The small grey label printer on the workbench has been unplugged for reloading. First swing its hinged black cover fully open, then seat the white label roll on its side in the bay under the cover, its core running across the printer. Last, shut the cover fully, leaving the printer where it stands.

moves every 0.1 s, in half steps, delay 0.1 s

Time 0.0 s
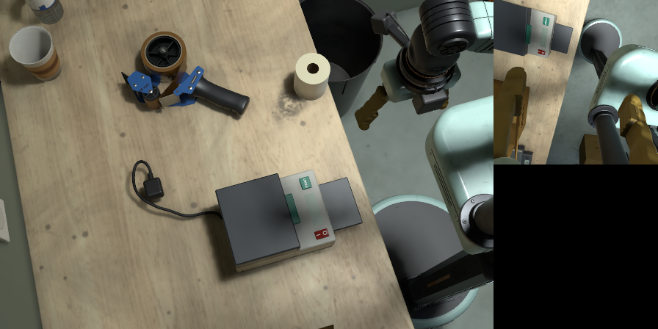C572 R551704337500600500596500527100e595670342

hold
R495512497501492504500
R487532494500480508496
R480554492501466514500
R473570487502456522497
R471580485505450528500
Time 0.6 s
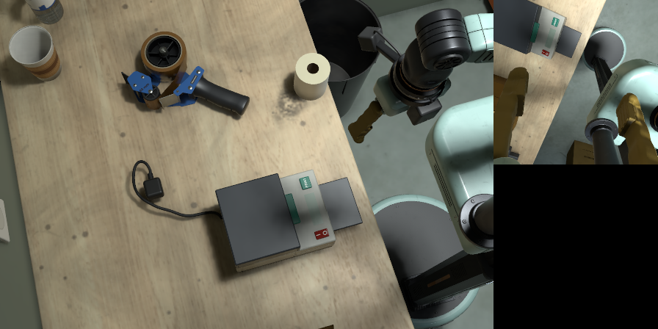C572 R546715335490600500587509548093e602667342

R469582486506448529497
R466582484508446531500
R466584484508448531497
R466584484510448531500
R466584484512448530496
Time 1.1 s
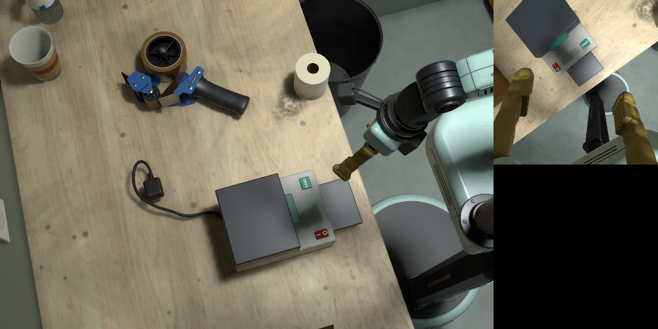C572 R538738331465594496551523583087e606666342

R464588482514448532500
R464590482516448532497
R464590480518450531500
R464592482519452533497
R466590482519454535500
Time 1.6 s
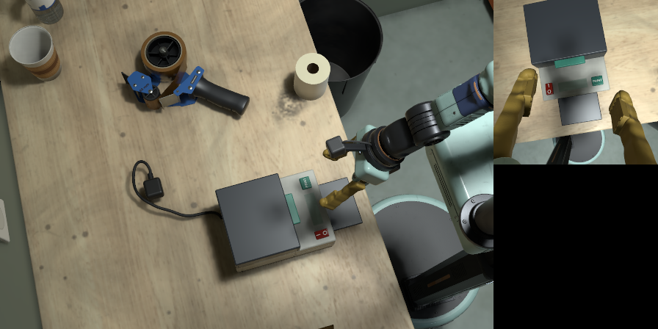C572 R528762326444582488502516599077e591672339

R468586484519458535500
R475570486516468532500
R482550489513478524500
R489530494507486515500
hold
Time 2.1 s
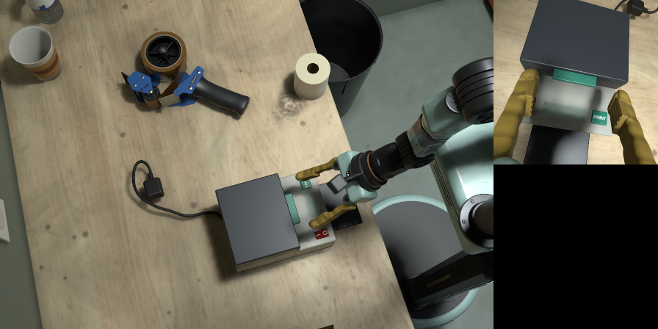C572 R522778322430568481474500597077e574688336

hold
R500500500500500500497
R491508498499500506500
R481516496496500513500
R477522496495500515500
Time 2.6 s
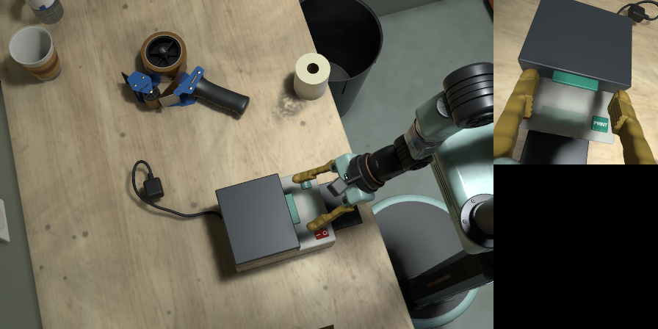C572 R520780322426564479473500596077e571692336

R477520496495500515500
R483514497496502513500
R489510498498502511500
hold
hold
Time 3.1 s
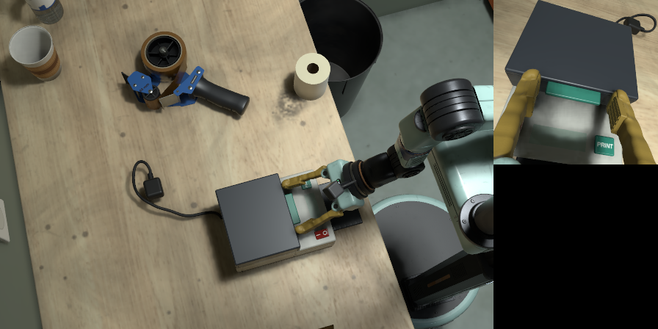C572 R516784321420556478474500597074e567700335

hold
R500500500500500500482
hold
hold
hold
R500500500
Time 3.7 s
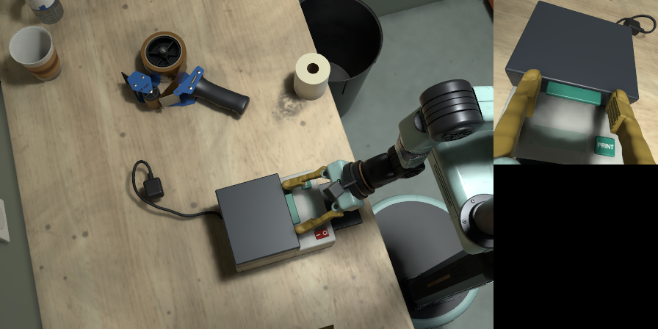C572 R516784321420556478474500596059e567700335

hold
R496492501500500502500
R491476498499500504496
R479452496498500509500
R466432492498500511500
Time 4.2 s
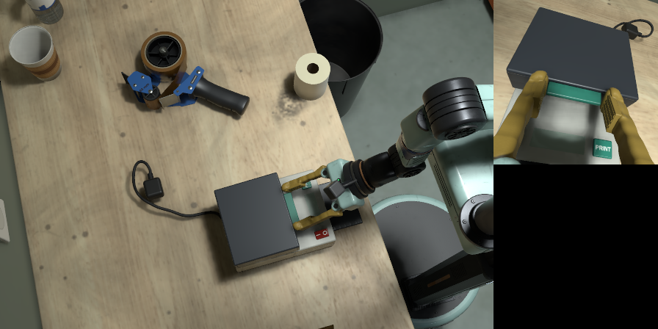C572 R514779321419554478474500596060e569696335

R449422487497500515500
R434424484495500517500
R421432480495500517500
R410444478495500517500
R404460476495500517500
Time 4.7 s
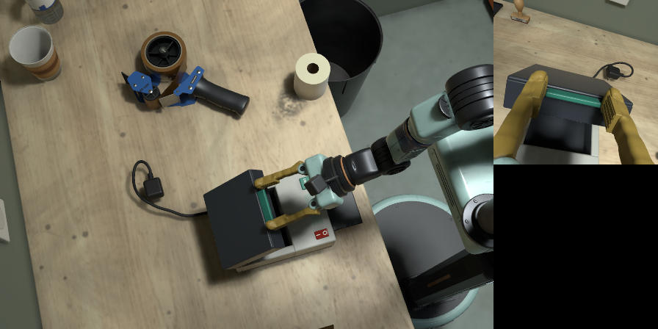C572 R498760316413542476474500596060e572690335

R402476476495500517500
R406492477495500517500
R415504480495500515500
R432510484496500511500
R453512489498500509500
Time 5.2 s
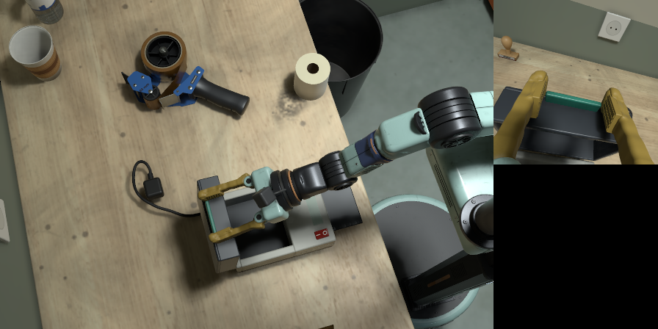C572 R475757310408529475473500596060e566705333

R468512494499500506500
R475510497499500504500
R483508497
hold
R496502503
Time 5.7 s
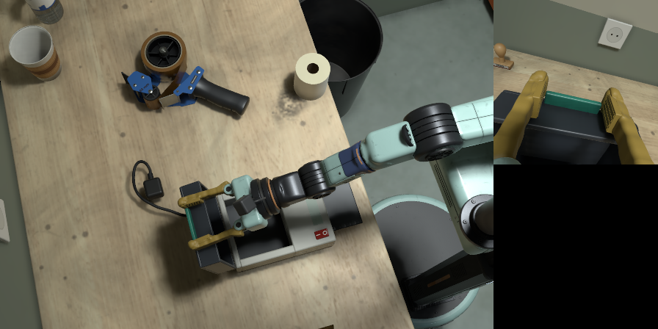C572 R469759308407526474473500596059e564714332

hold
hold
R498502502500500502517
hold
hold
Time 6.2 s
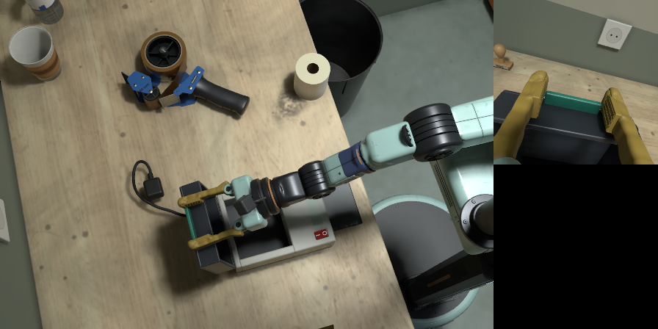C572 R469759308407525474473500596059e564714332

hold
hold
hold
R504498501500500498500
R523488506500502490500
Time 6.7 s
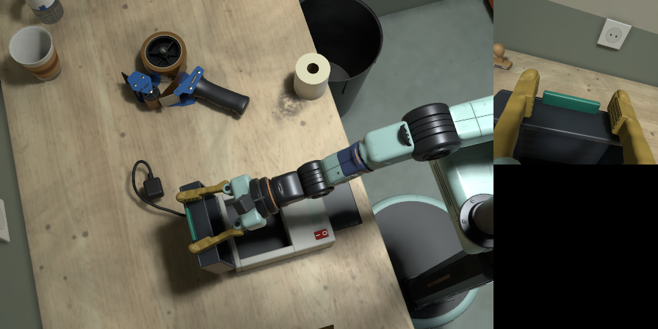C572 R469759308407526474473500596076e564714333

R548478515501504484504
R573474533500508478500
R589480552495516474500
R588498577492526477500
R577518593488536482500
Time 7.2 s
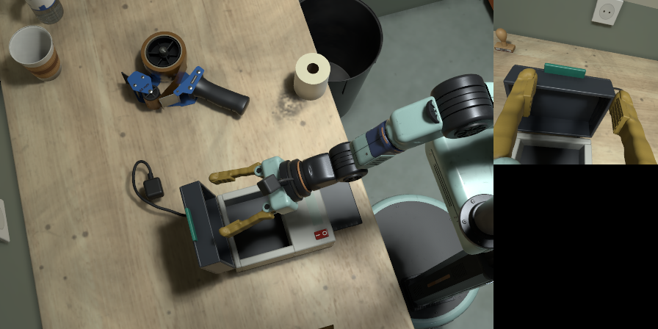C572 R487755319411542484486507599080e572691335

R568532601489542484500
R565534604491544485503
R563534606493546487500
R565534606496548489500
R567534607500548490500
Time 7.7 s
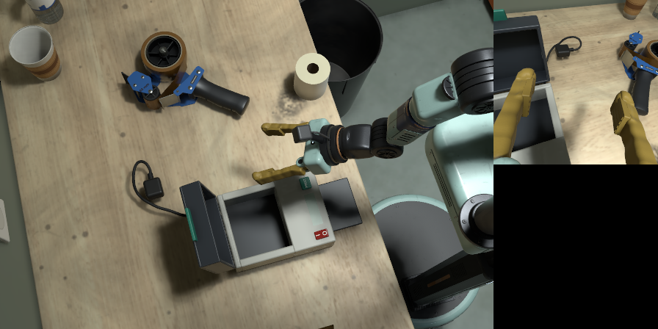C572 R504764346416553514525515596083e575686340

R569534607502550491500
R569534607505550493500
R569534607507550493500
R569534607509552494503
R569536603511552496500
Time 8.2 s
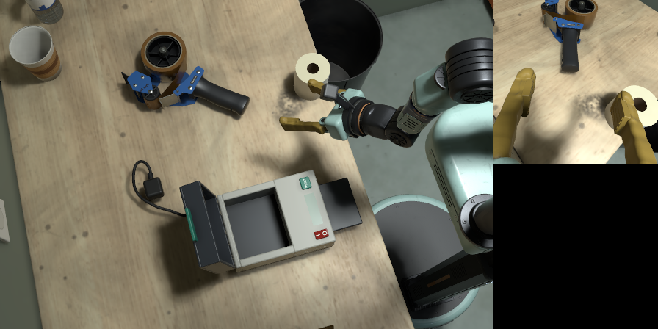C572 R522772374433556549564509576083e572689345

R560552590516550497500
R548566572518546499500
R531562543518534499500
R516550517513522502500
R507528503506510501500
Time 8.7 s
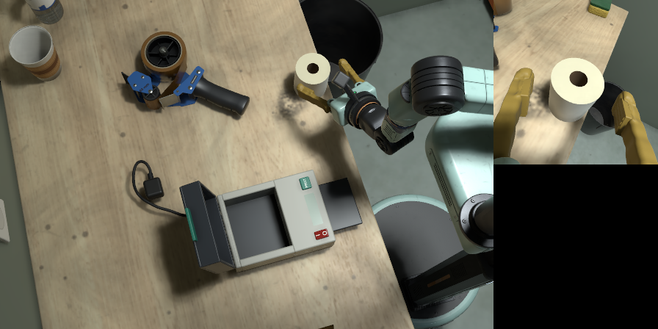C572 R532787390455548575586501551086e564708345

hold
hold
R502500502500500500500
hold
R500502500
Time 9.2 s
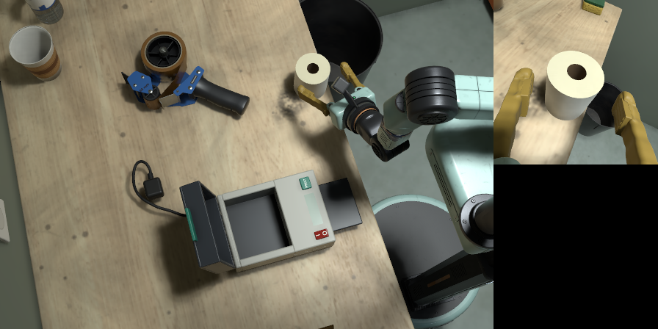C572 R533788390456547577587500550086e564709345

hold
R500500500
R497506507
R489520518
R484532525
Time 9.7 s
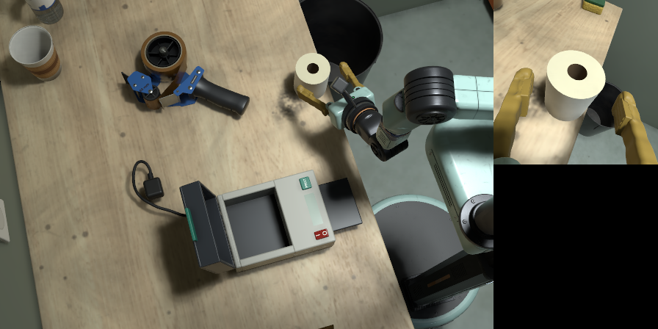C572 R531790392456547577587500550086e563711346

R483536530
R483532528
R486528523
R491520516500500500478
hold
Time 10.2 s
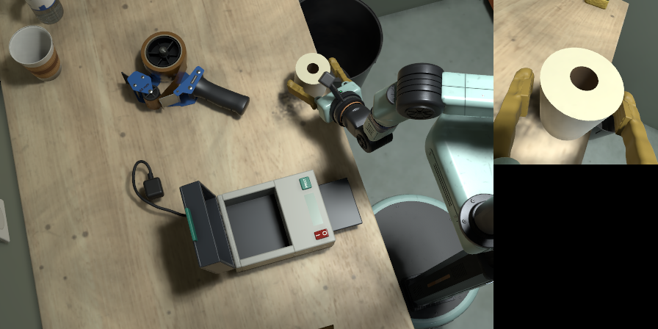C572 R527798398456547577587500550086e563720352

R498502502
R500500500
hold
hold
hold
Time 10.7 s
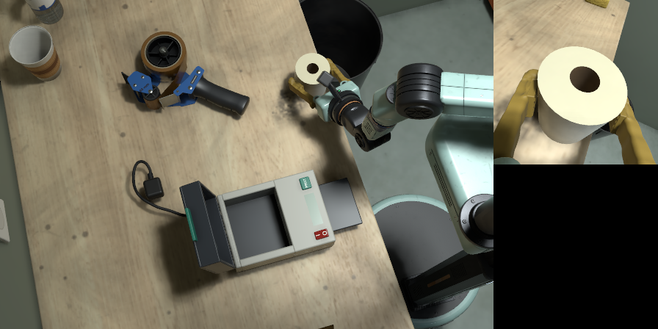C572 R527798398456547577587500550072e563721352

hold
R500492500494502501500
R500480500482506503490
R499468494467512506500
R497464486455516509500
R495468472449516512500
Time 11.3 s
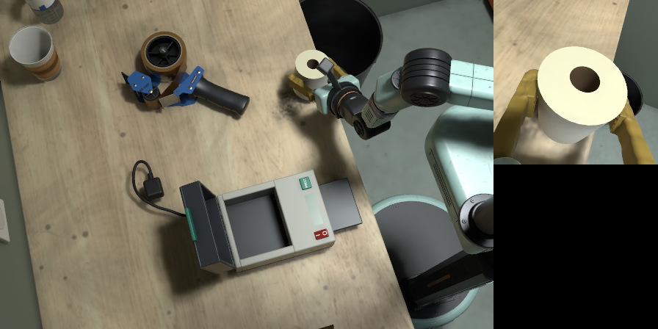C572 R527793397460562568590513541072e565708354

R490480457445514510500
R483492444443510509500
R480498437441510509500
R479502435440510507500
R479504433440508503500
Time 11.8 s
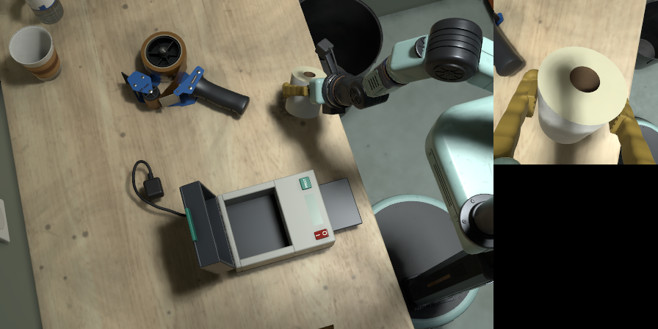C572 R523791383460586533592536517072e570695357

R477504431439506501500
R476502429439506501500
R479508435440506497500
R481516443440506495500
R488528458442508495500
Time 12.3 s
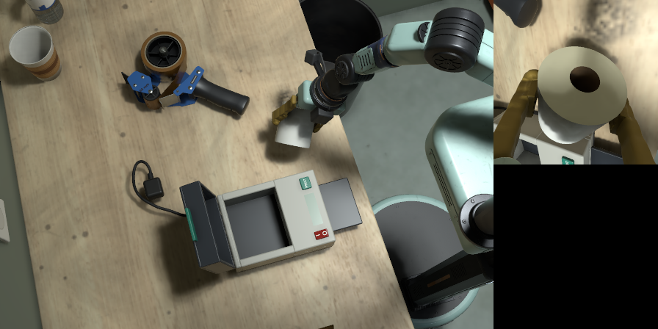C572 R518793365462592486593537491072e570700362

R493538473448510494500
R495540487462508495500
R499534496477504496500
R502522500
R502510500496502501500
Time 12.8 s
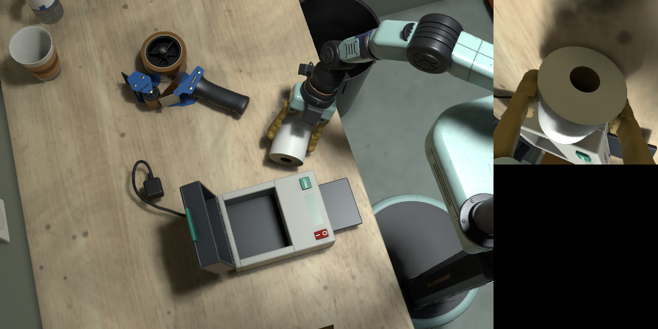C572 R516802361465585461593527476072e569715369

R502502500
R502500500500500500500
hold
R502502500500500500514
hold
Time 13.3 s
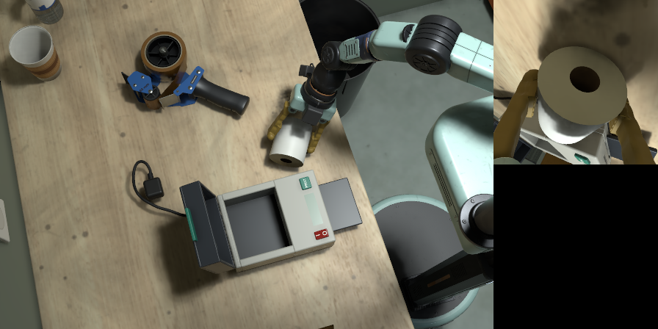C572 R516802361464585461593528475072e569715369

hold
hold
hold
R500500500
R500496502500498500506
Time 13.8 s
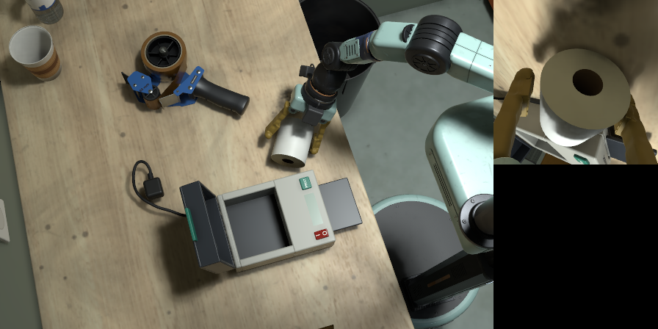C572 R517803361464585461593528475086e569715369

R508478509504494499500
R515456515510490500505
R516446517521476504500
R511448514530464507500
R503462506532456506500
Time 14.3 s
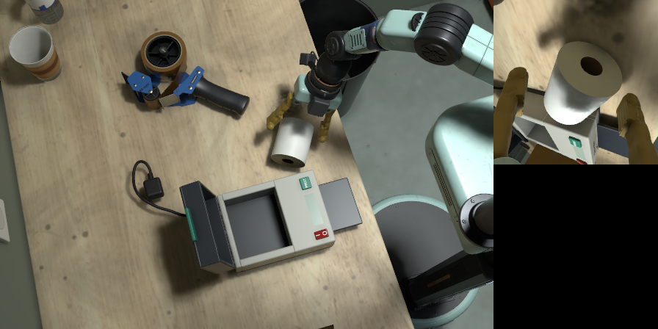C572 R519792365468589468594532495097e570704368

R495476497532452506500
R489486494532452506500
R489488494531450504503
R491490494531450504500
R491492494531450504500
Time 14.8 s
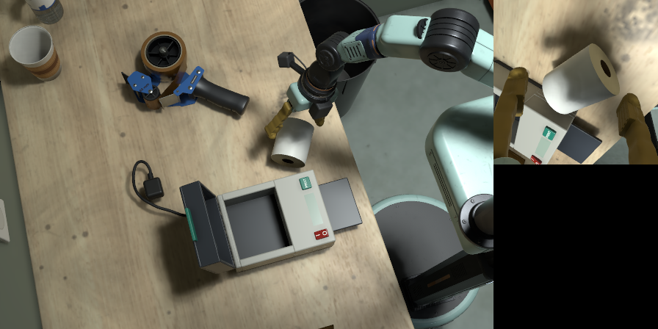C572 R517788364475595482583531546097e569700361

R491494494529452505500
R491496496529452505500
R491496496531450502500
R489496494531450502500
R489496494527454503500
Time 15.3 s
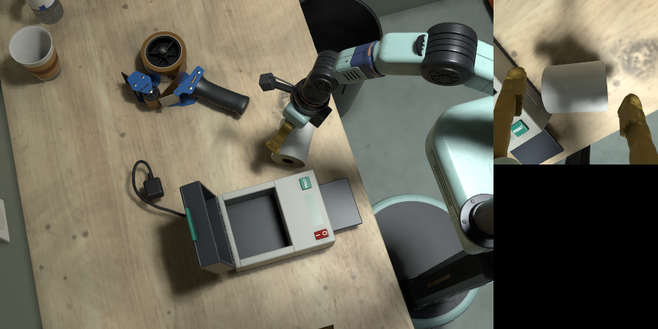C572 R514787362476597499551514585100e568698355

R493498495525458501500
R495500497520466500500
R496500499512476500500
R498500500506488499500
hold
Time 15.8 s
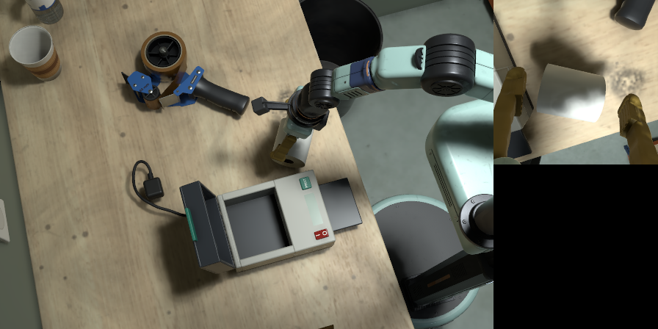C572 R513786361475597507526500597100e567699352

hold
R500518500
R500536500
R500540500500498500500
R500534500500498502474
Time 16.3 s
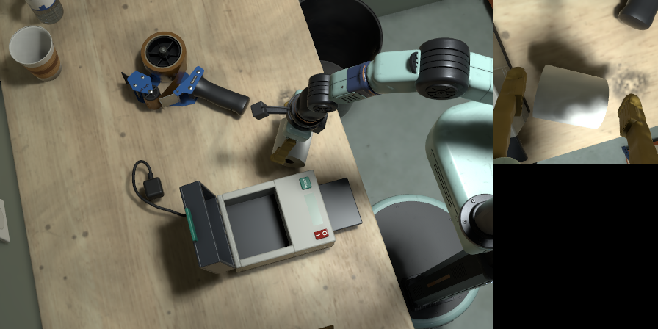C572 R512792361476597507526500597100e566703352

R502520500
hold
hold
hold
hold
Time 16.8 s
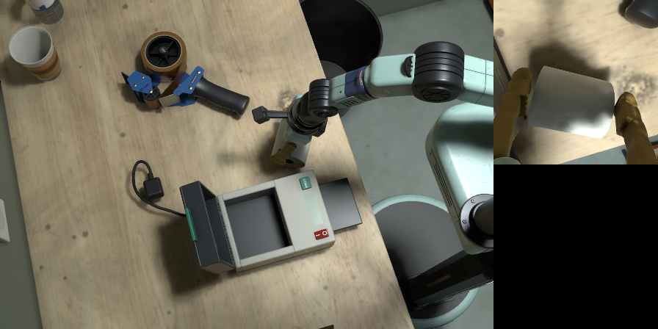C572 R513795361475596507525500597083e565704352

hold
hold
R500496502
R500474502500500502500
R502448500501500506500
R503418495502498510500
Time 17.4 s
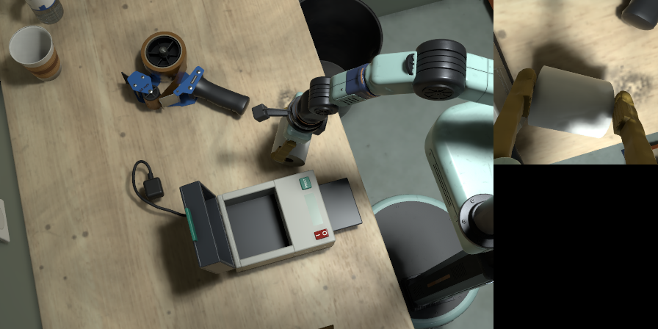C572 R513790361473596507525500597082e567700352

R502400487501494516500
R490408459503484524500
R478430429504474530500
R468460404504468534500
R461484391500464535500
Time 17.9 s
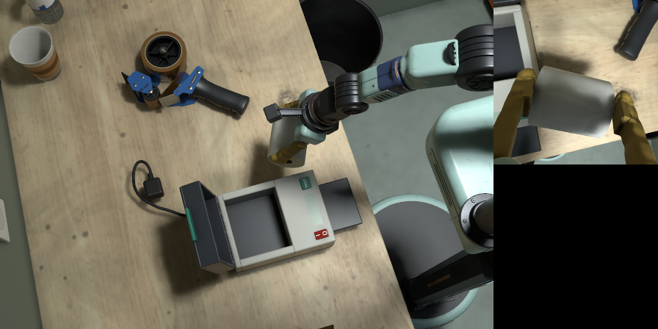C572 R509770348451587504509501600082e575685345

R462496385499462535500
R464500385499464537500
R469510390497468535500
R472524406497472529500
R481544434497480519500
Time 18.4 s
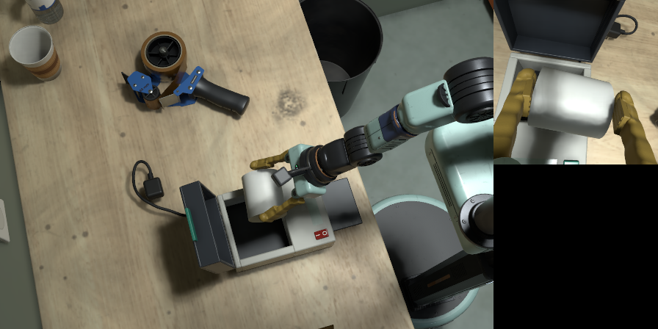C572 R499772321428568485479500598082e571691336

R489562465498488509500
R495568487498494500500
R500564498
R502548502502500498500
R504530501502500498500
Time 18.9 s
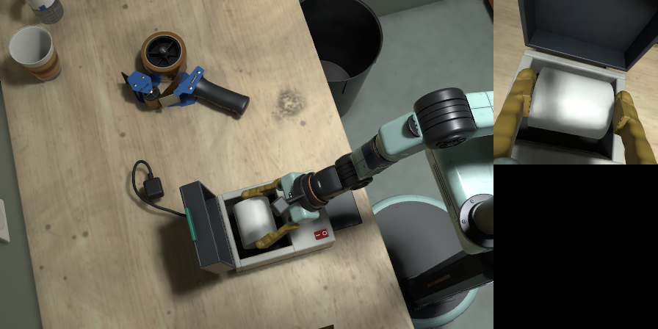C572 R497788316428566480473500596082e566705333

R502512500
hold
hold
R502502502500500500511
hold
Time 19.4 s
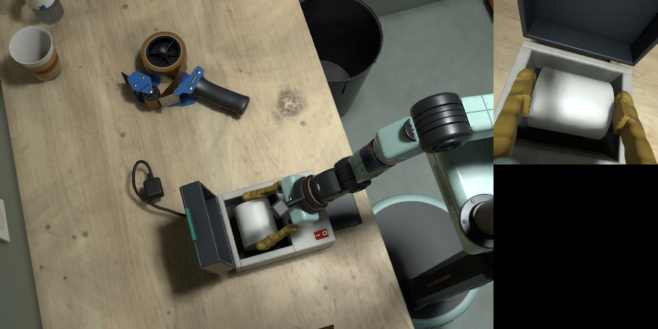C572 R497790316428567480473500596082e565707333

hold
hold
R500502500
hold
R500496500
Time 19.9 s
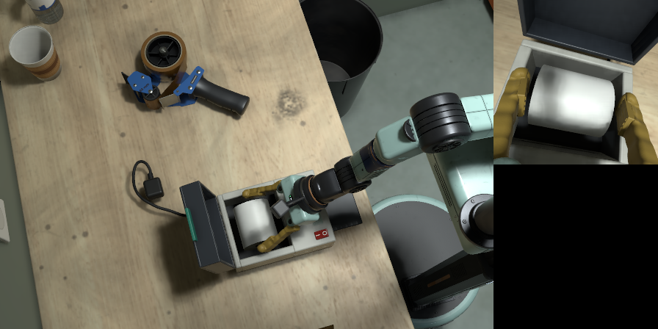C572 R497790316428567480473500596093e565707333

R500474500498500502500
R498450500497500507496
R487426496497500515500
R472408493494500522490
R457400488491500530500
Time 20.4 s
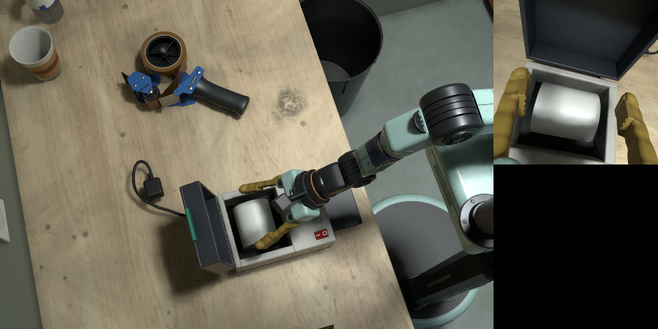C572 R495775315422559479473500596083e568698334

R444402484491502536494
R435412482489500539500
R435430482491500536500
R444462486491500530500
R459490489494500522500
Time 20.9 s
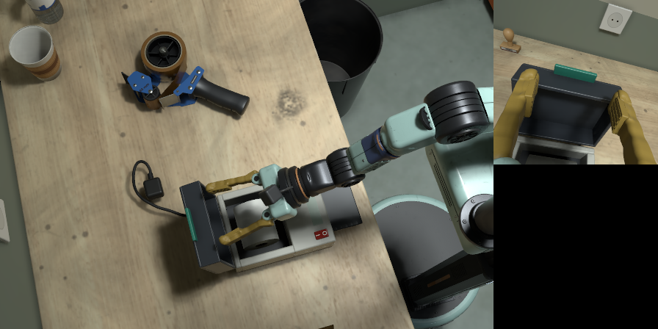C572 R479755311408531475474500597077e567700333

R479502496
R494502499
R500500500500500502500
R502500502
hold
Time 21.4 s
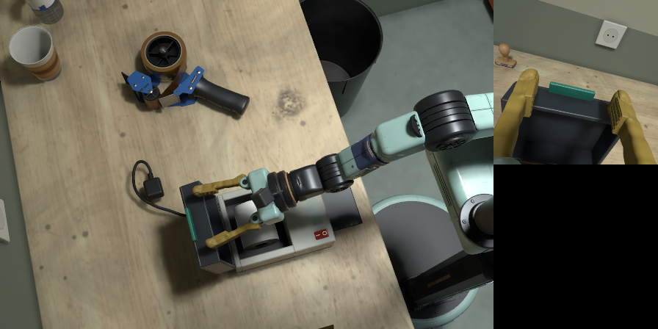C572 R476756310407525475474500596077e566704333

hold
R485508495500500498497
R470516491500500498496
R468518492
R474514493
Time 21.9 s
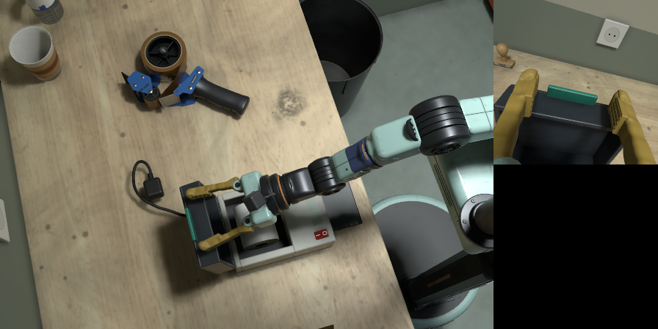C572 R471758309407526475474500596073e565710332

R485508497
hold
hold
R502498500500500502483
hold
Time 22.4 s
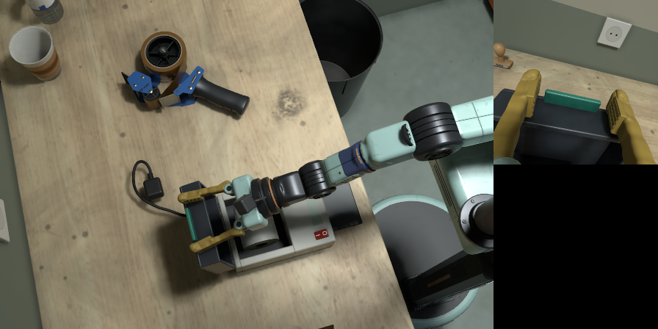C572 R469759308407526475474500596060e564714332

hold
hold
R504500501500500498496
R522494506501500496500
R547486511502500491500
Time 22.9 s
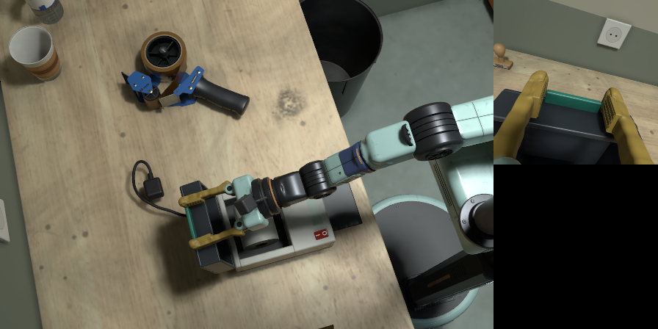C572 R471759309407527475474500596059e565711332

R575486520504500489500
R594494525503500485500
R605508527503500483500
R603524527505500483500
R594540525505500483500
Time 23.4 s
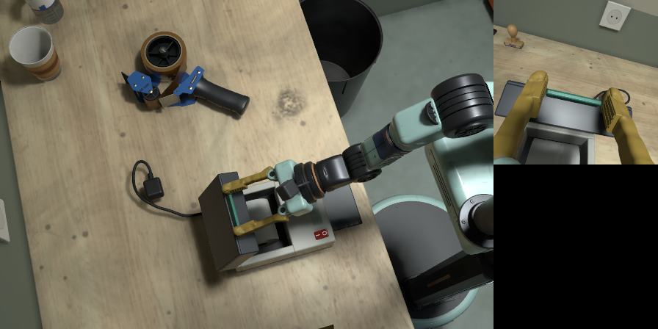C572 R494758315411538476474500596060e571692335

R584554523504500481500
R575568520504500481500
R565576518505500483500
R547572513505500485500
R530562509504500487500
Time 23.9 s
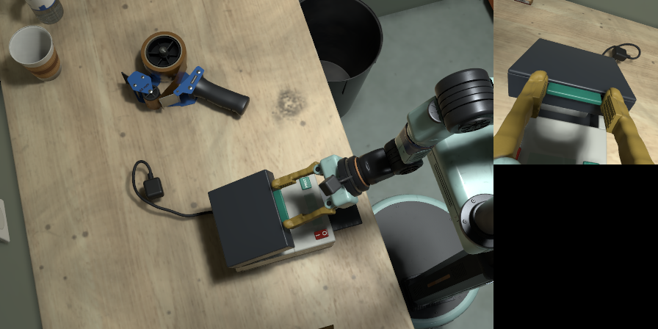C572 R512775320417551477473500596060e570695335

R519548504502500489500
R511536502
R506528501501500496500
R502524502501500496500
R502518500
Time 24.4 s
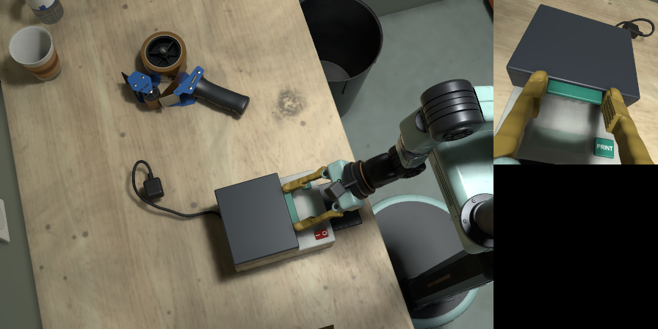C572 R516783321419554478473500596059e567701335

R500514500
hold
hold
R498502500500500500500
hold
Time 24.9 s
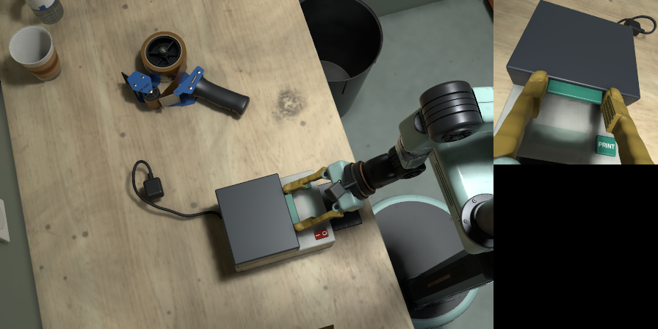C572 R516784321419555478474500596059e567701335

hold
hold
R500500500
hold
hold
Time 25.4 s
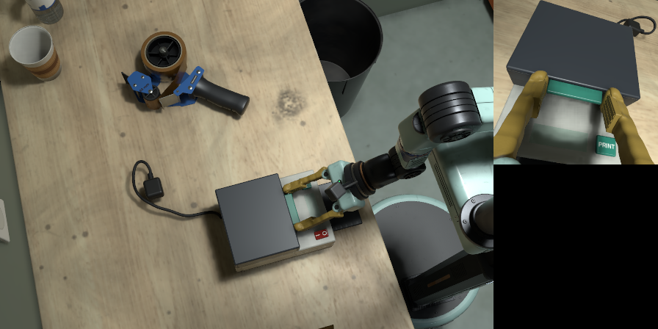C572 R516784321419555478474500596059e567701335

hold
R500500500500500500517
hold
hold
hold
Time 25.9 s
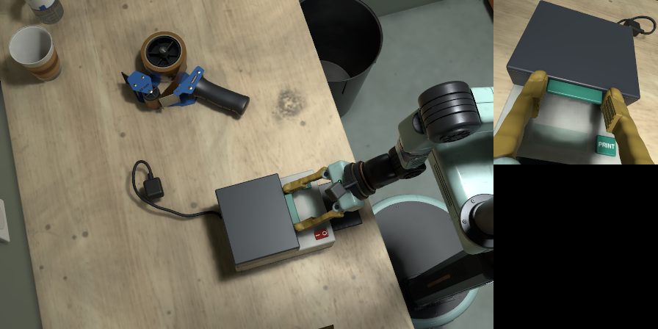C572 R516784321419555478474500596077e567701335

hold
hold
R502494502500500498509
R509476502501500496500
R515452503502500498510
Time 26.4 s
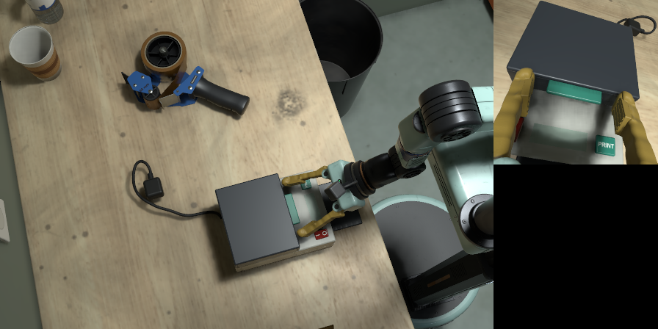C572 R516782321420556478474500596085e568698335

R528428507
R536418509500500500504
R532430508
R522452506498500502500
R509476502
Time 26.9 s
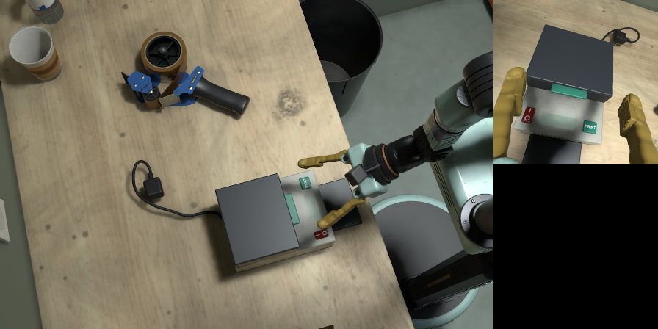C572 R524765323420556478474500596100e579681337

hold
hold
R500500500
hold
hold
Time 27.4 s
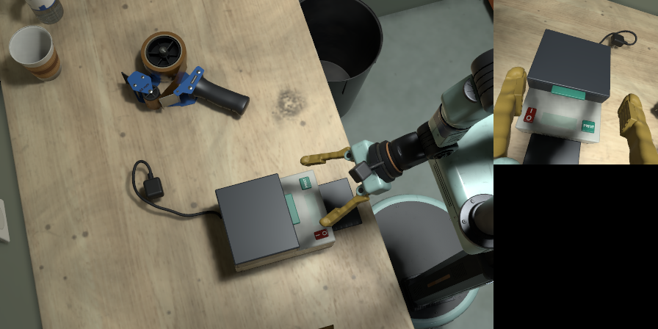C572 R524764323420556478474500596100e580681338

hold
hold
hold
hold
hold
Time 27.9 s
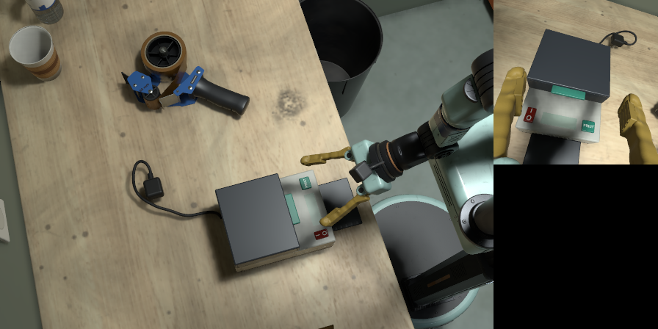C572 R524764323420556478474500596100e580681338

hold
hold
hold
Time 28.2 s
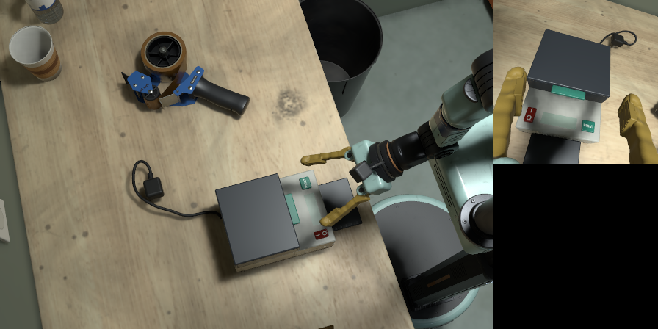C572 R524764323420556478474500596100e580681338

hold
hold
hold
hold
hold
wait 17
done
